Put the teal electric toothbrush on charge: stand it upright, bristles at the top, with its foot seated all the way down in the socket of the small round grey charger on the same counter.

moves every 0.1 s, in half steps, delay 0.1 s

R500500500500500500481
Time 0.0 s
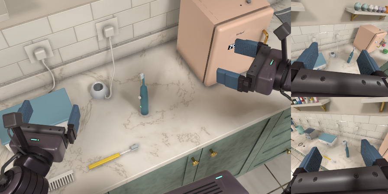C554 R547635373416517551552499586094e656675363 L451639344510507599599503490094e384679256

R496506505e515486484
R490516509e524472471
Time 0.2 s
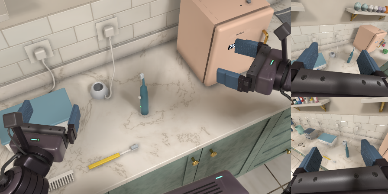C554 R546635374416517551552499586086e658674362 L451639344510507599599503490094e385679256

R489522513499498497500e517480479
R485528516e507494492
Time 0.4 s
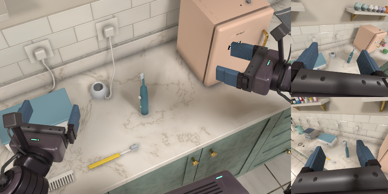C554 R545637375415517551551499586075e660671359 L451639344510507599599503490094e385679256

R475548531499496497500
R465570542498496495500
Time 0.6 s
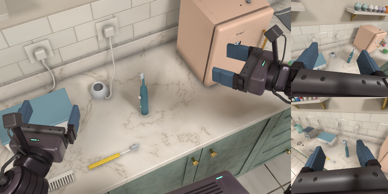C554 R543642378415519549550499587075e660671359 L451639344510507599599503490094e384679256

R459580546498496495500
R459584544498494495500
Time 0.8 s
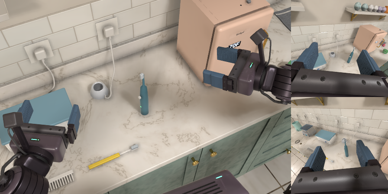C554 R538651383415521548549499587075e659669359 L451639344510507599599503490094e384679256

R463580540498494495500e490468505
R469574535497496497500e484484513
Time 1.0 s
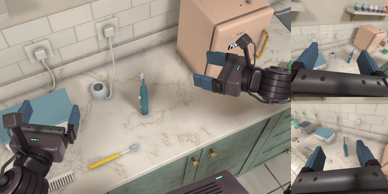C554 R534660387414523545546499589075e659666360 L451639344510507599599503490094e384679256

R470572534497496497500e480528529
R467580535497496497500e470566540
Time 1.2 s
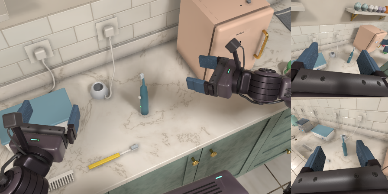C554 R531668391413524544545499589075e656669363 L451639344510507599599503490094e384679256

R465590536498496495500
R464594533496494494500
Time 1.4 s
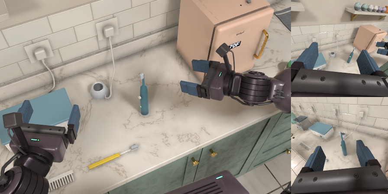C554 R527677395413526542544499590075e652678367 L451639344510507599599503490094e385679256

R468594528496494494500
R470596527498494495500e470568516
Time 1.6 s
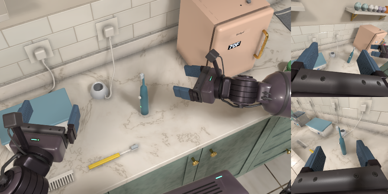C554 R523688398413529540541500591075e649687370 L451639344510507599599503490094e384679256

R470600523498494495500e472562513
R471600521498496495500e471560508
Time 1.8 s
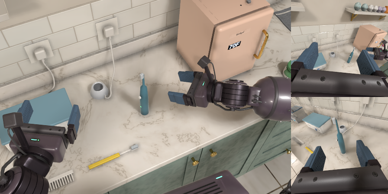C554 R519699400412530537539500592075e646694371 L451639344510507599599503490094e384679256

R476594517498496495500
R483584511498496495500
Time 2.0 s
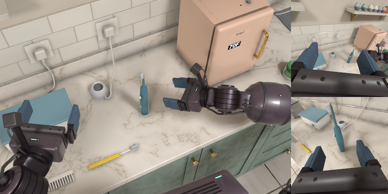C554 R517709402412532536537500593075e643700372 L451639344510507599599503490094e384679256

R486570508
R489552506499498497500
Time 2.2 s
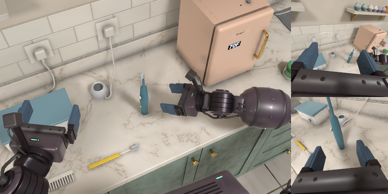C554 R515717403412534535537500593075e641705371 L451639344510507599599503490094e384679256

R492534503
R497516501
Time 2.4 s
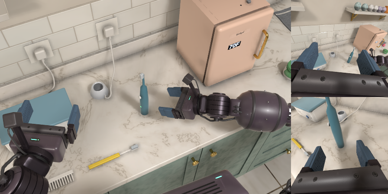C554 R514721404412534534536500593075e640707371 L451639344510507599599503490094e384679256

hold
hold
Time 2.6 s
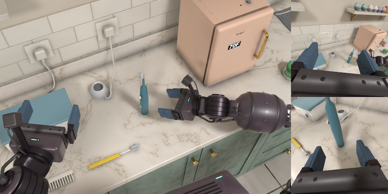C554 R514722404412534534536500593075e640708371 L451639344510507599599503490094e384679256

R500498500
hold
R497500501
R483506506
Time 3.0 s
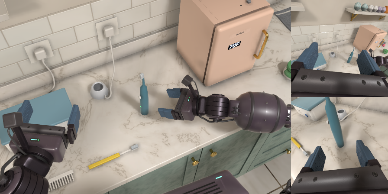C554 R514721404412534534536500593075e640708371 L451639344510507599599503490094e384679256

R463514512
R444522517e445534520
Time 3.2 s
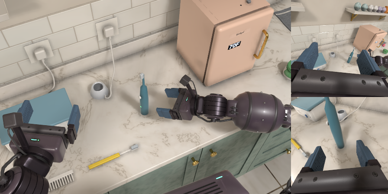C554 R510723405412534534536500593075e636711373 L451639344510507599599503490094e384679256

R436526521e436536523
R439524520e440532518
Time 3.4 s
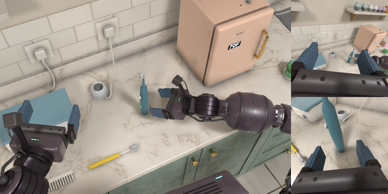C554 R503726407412534534536500593075e629714375 L451639344510507599599503490094e384679256

R449520517e448526512
R463512512e462516509
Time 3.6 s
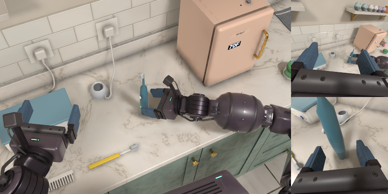C554 R497728409412534534536500593075e623717377 L451639344510507599599503490094e385679256

R478510507e477510504
R488506504e489506502
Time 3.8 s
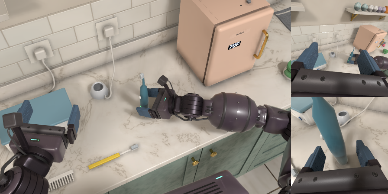C554 R494729410412534534536500593075e620718377 L451639344510507599599503490094e385679256

Re496502500
hold
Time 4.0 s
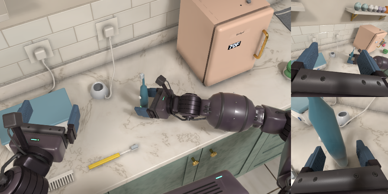C554 R494729410412534534536500593075e619719377 L451639344510507599599503490094e385679256

hold
R500500500500500500460
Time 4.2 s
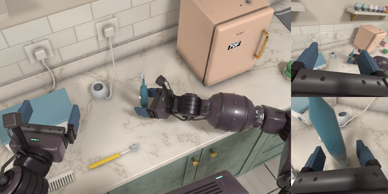C554 R494729410412534534536500593075e619719377 L451639344510507599599503490094e385679256

R500500500500500500460
R500500500500500500460
hold
R500500500500500500460
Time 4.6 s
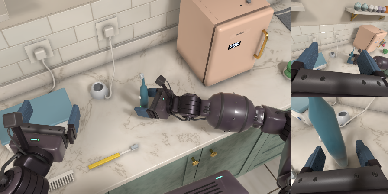C554 R494729410412534534536500593064e619719377 L451639344510507599599503490094e385679256

R500500500500500500460
R500500500500500500460
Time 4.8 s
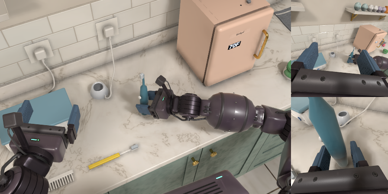C554 R494729410412534534536500593036e619719377 L451639344510507599599503490094e385679256

R500500500500500500465
hold
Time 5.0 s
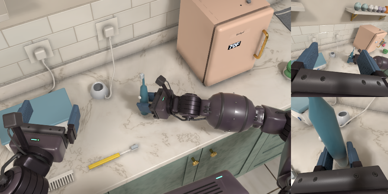C554 R494729410412534534536500593031e619719377 L451639344510507599599503490094e385679256

hold
R500498500
R495484502
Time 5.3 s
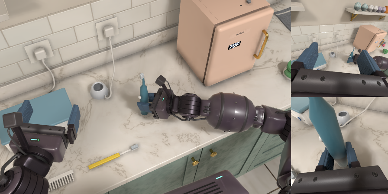C554 R494729410412534534536500593031e619719377 L451639344510507599599503490094e385679256

R486462508
R468446518
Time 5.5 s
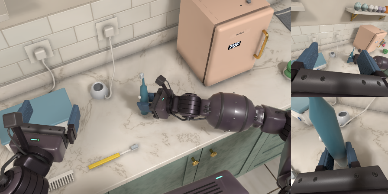C554 R493727410412534534536500593031e618717379 L451639344510507599599503490094e384679256

R449440528e446468535
R433452536e431472536
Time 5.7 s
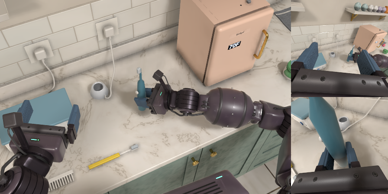C554 R489721413412534534536499593031e612714382 L451639344510507599599503490094e384679256

R424464542e420478529
R420478542e416484524
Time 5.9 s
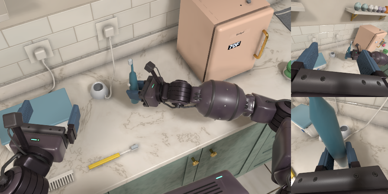C554 R481716417412535534536500593031e604711386 L451639344510507599599503490094e385679256

R417488543499502502500e414486518
R417500543
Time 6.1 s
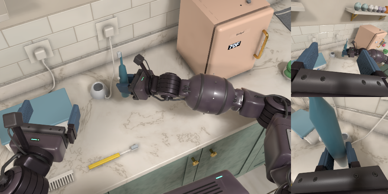C554 R472714421412535534536500593031e594709388 L451639344510507599599503490094e385679256

R419506544
R427512539
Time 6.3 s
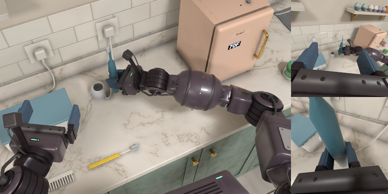C554 R463714426412534534536500593031e585708389 L451639344510507599599503490094e385679256

R438518534
R453522527
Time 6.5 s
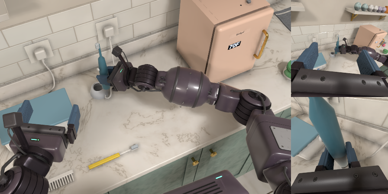C554 R455716430412534534536500593031e577707389 L451639344510507599599503490094e385679256

R469520518
R486514510
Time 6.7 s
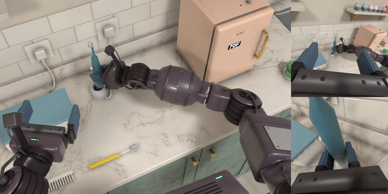C554 R450718433412534534536500593031e572707389 L451639344510507599599503490094e385679256

R495506502
hold
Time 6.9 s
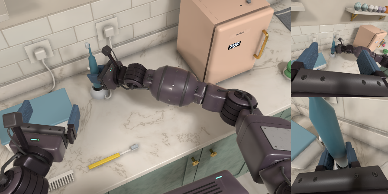C554 R449719434412534534536500593031e571707388 L451639344510507599599503490094e385679256

hold
hold
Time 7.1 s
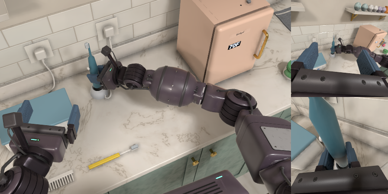C554 R449719434412534534536500593031e571707388 L451639344510507599599503490094e385679256

hold
hold
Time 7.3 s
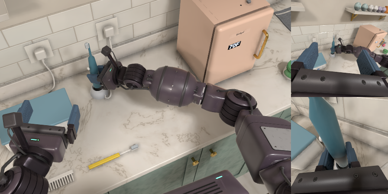C554 R449719434412534534536500593031e571707388 L451639344510507599599503490094e384679256

R503504497
R503510497
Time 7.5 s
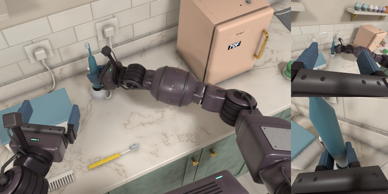C554 R449719434412534534536500593031e572707388 L451639344510507599599503490094e385679256

R503512499
R500510500
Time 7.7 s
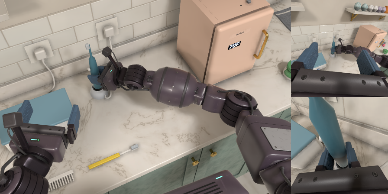C554 R449721433412534534536500593031e572708388 L451639344510507599599503490094e385679256

R501510498
R501510498
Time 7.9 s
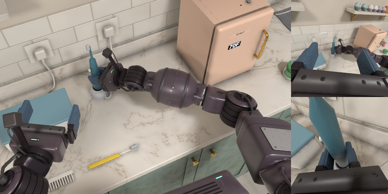C554 R449722433412534534536500593031e572709388 L451639344510507599599503490094e385679256

R500510500
R498510499
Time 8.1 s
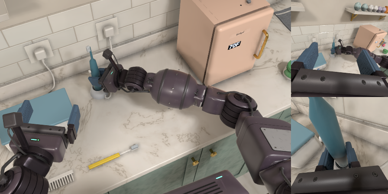C554 R450723433412534534536500593031e572709387 L451639344510507599599503490094e385679256

R498510499
R500510500
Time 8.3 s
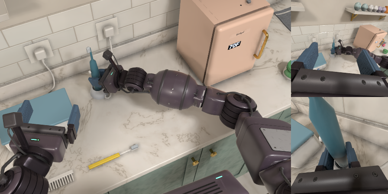C554 R449724433412534534536500593031e572710387 L451639344510507599599503490094e385679256

R502512501
R500512500
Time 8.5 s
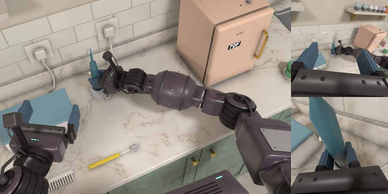C554 R449725433412534534536500593031e572710387 L451639344510507599599503490094e385679256

R500510500
R501508498
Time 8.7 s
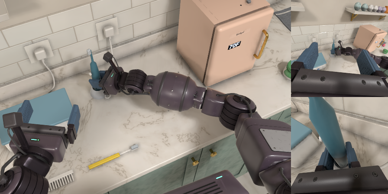C554 R449726433412534534536500593031e571711387 L451639344510507599599503490094e385679256

hold
R500500500500500500500
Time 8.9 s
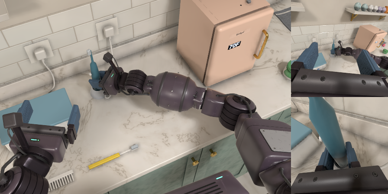C554 R449726433412534534536500593031e571711387 L451639344510507599599503490094e385679256

hold
hold
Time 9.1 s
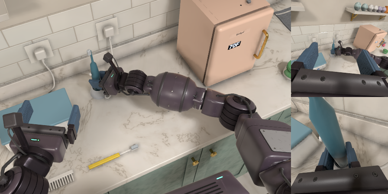C554 R449726433412534534536500593031e571711387 L451639344510507599599503490094e385679256

hold
hold
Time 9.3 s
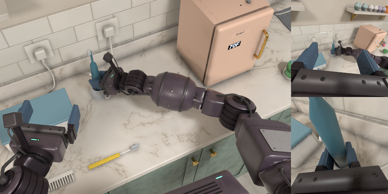C554 R449726433412534534536500593031e571711387 L451639344510507599599503490094e384679256

hold
R500500500498500499529
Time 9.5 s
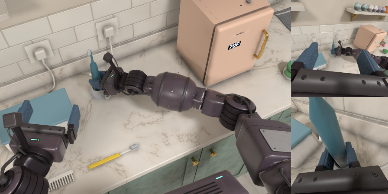C554 R449726433412534534536500593031e571711387 L451639344510507599599503490094e384679256

hold
hold
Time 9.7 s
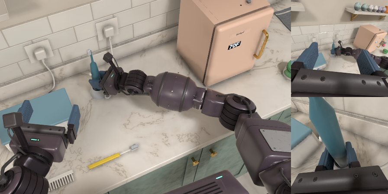C554 R449726433412534534536500593031e571711387 L451639344510507599599503490094e385679256

hold
hold
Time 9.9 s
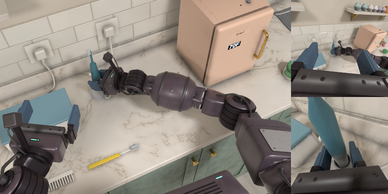C554 R449726433412534534536500593058e571711387 L451639344510507599599503490094e385679256

hold
R503500499
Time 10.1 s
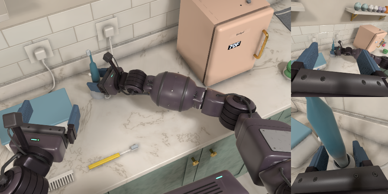C554 R449726433412534534536500593060e571711387 L451639344510507599599503490094e385679256

R517494494
R533486487
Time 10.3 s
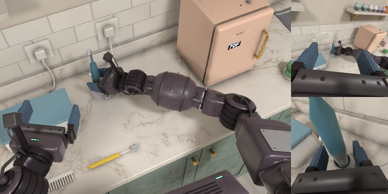C554 R450726433412534534536500593060e573711387 L451639344510507599599503490094e385679256

R550478481
R561472476
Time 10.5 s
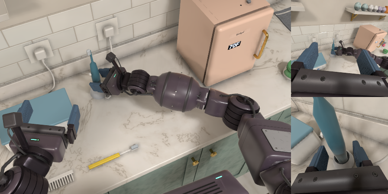C554 R454724431412534534536500593060e579712387 L451639344510507599599503490094e385679256

R566468474
R563464475
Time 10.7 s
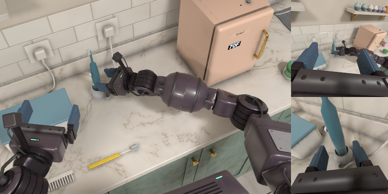C554 R462721428412534534536500593060e587713387 L451639344510507599599503490094e384679256

R555468478
R546472481e551482502
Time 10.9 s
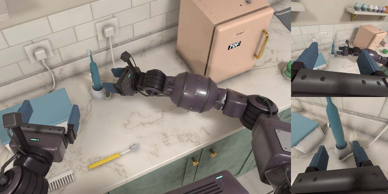C554 R468717426413534534537500593060e593712387 L451639344510507599599503490094e385679256

R535478486e540482502
R527482491e528488500
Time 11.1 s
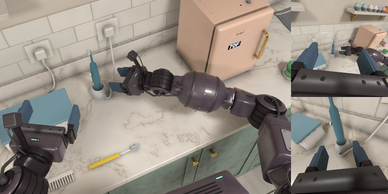C554 R473714424412534534537500593060e598710387 L451639344510507599599503490094e385679256

R515492495
hold
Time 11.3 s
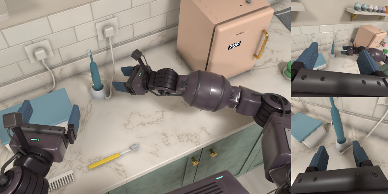C554 R476713423413534534537500593060e600709387 L451639344510507599599503490094e385679256

hold
hold
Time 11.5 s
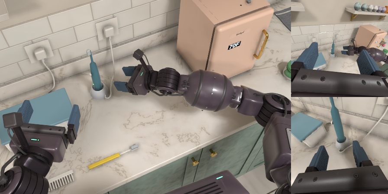C554 R476713423413534534536500593060e600710387 L451639344510507599599503490094e385679256

hold
hold
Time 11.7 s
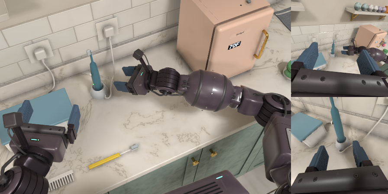C554 R476713423412534534536500593060e600709387 L451639344510507599599503490094e385679256

hold
hold
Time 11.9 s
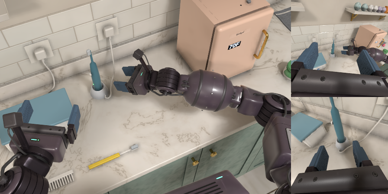C554 R476713423412534534536500593060e600709387 L451639344510507599599503490094e385679256

hold
hold
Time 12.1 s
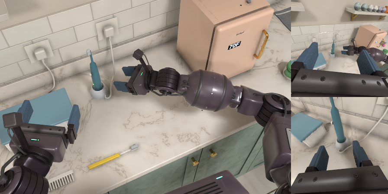C554 R476713423412534534536500593060e600709387 L451639344510507599599503490094e385679256

hold
hold
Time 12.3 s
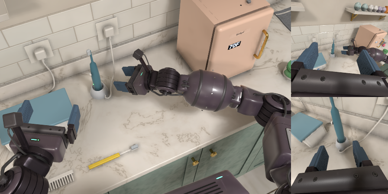C554 R476713423412534534536500593060e600709387 L451639344510507599599503490094e385679256

hold
hold
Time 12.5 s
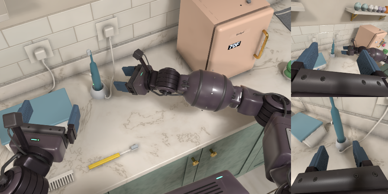C554 R476713423412534534536500593060e600709387 L451639344510507599599503490094e385679256

hold
hold
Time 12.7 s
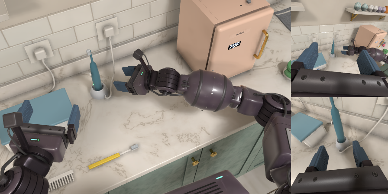C554 R476713423412534534536500593060e600709387 L451639344510507599599503490094e385679256

hold
hold
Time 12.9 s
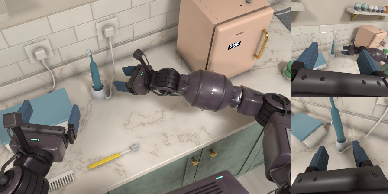C554 R476713423412534534536500593060e600709387 L451639344510507599599503490094e385679256

done
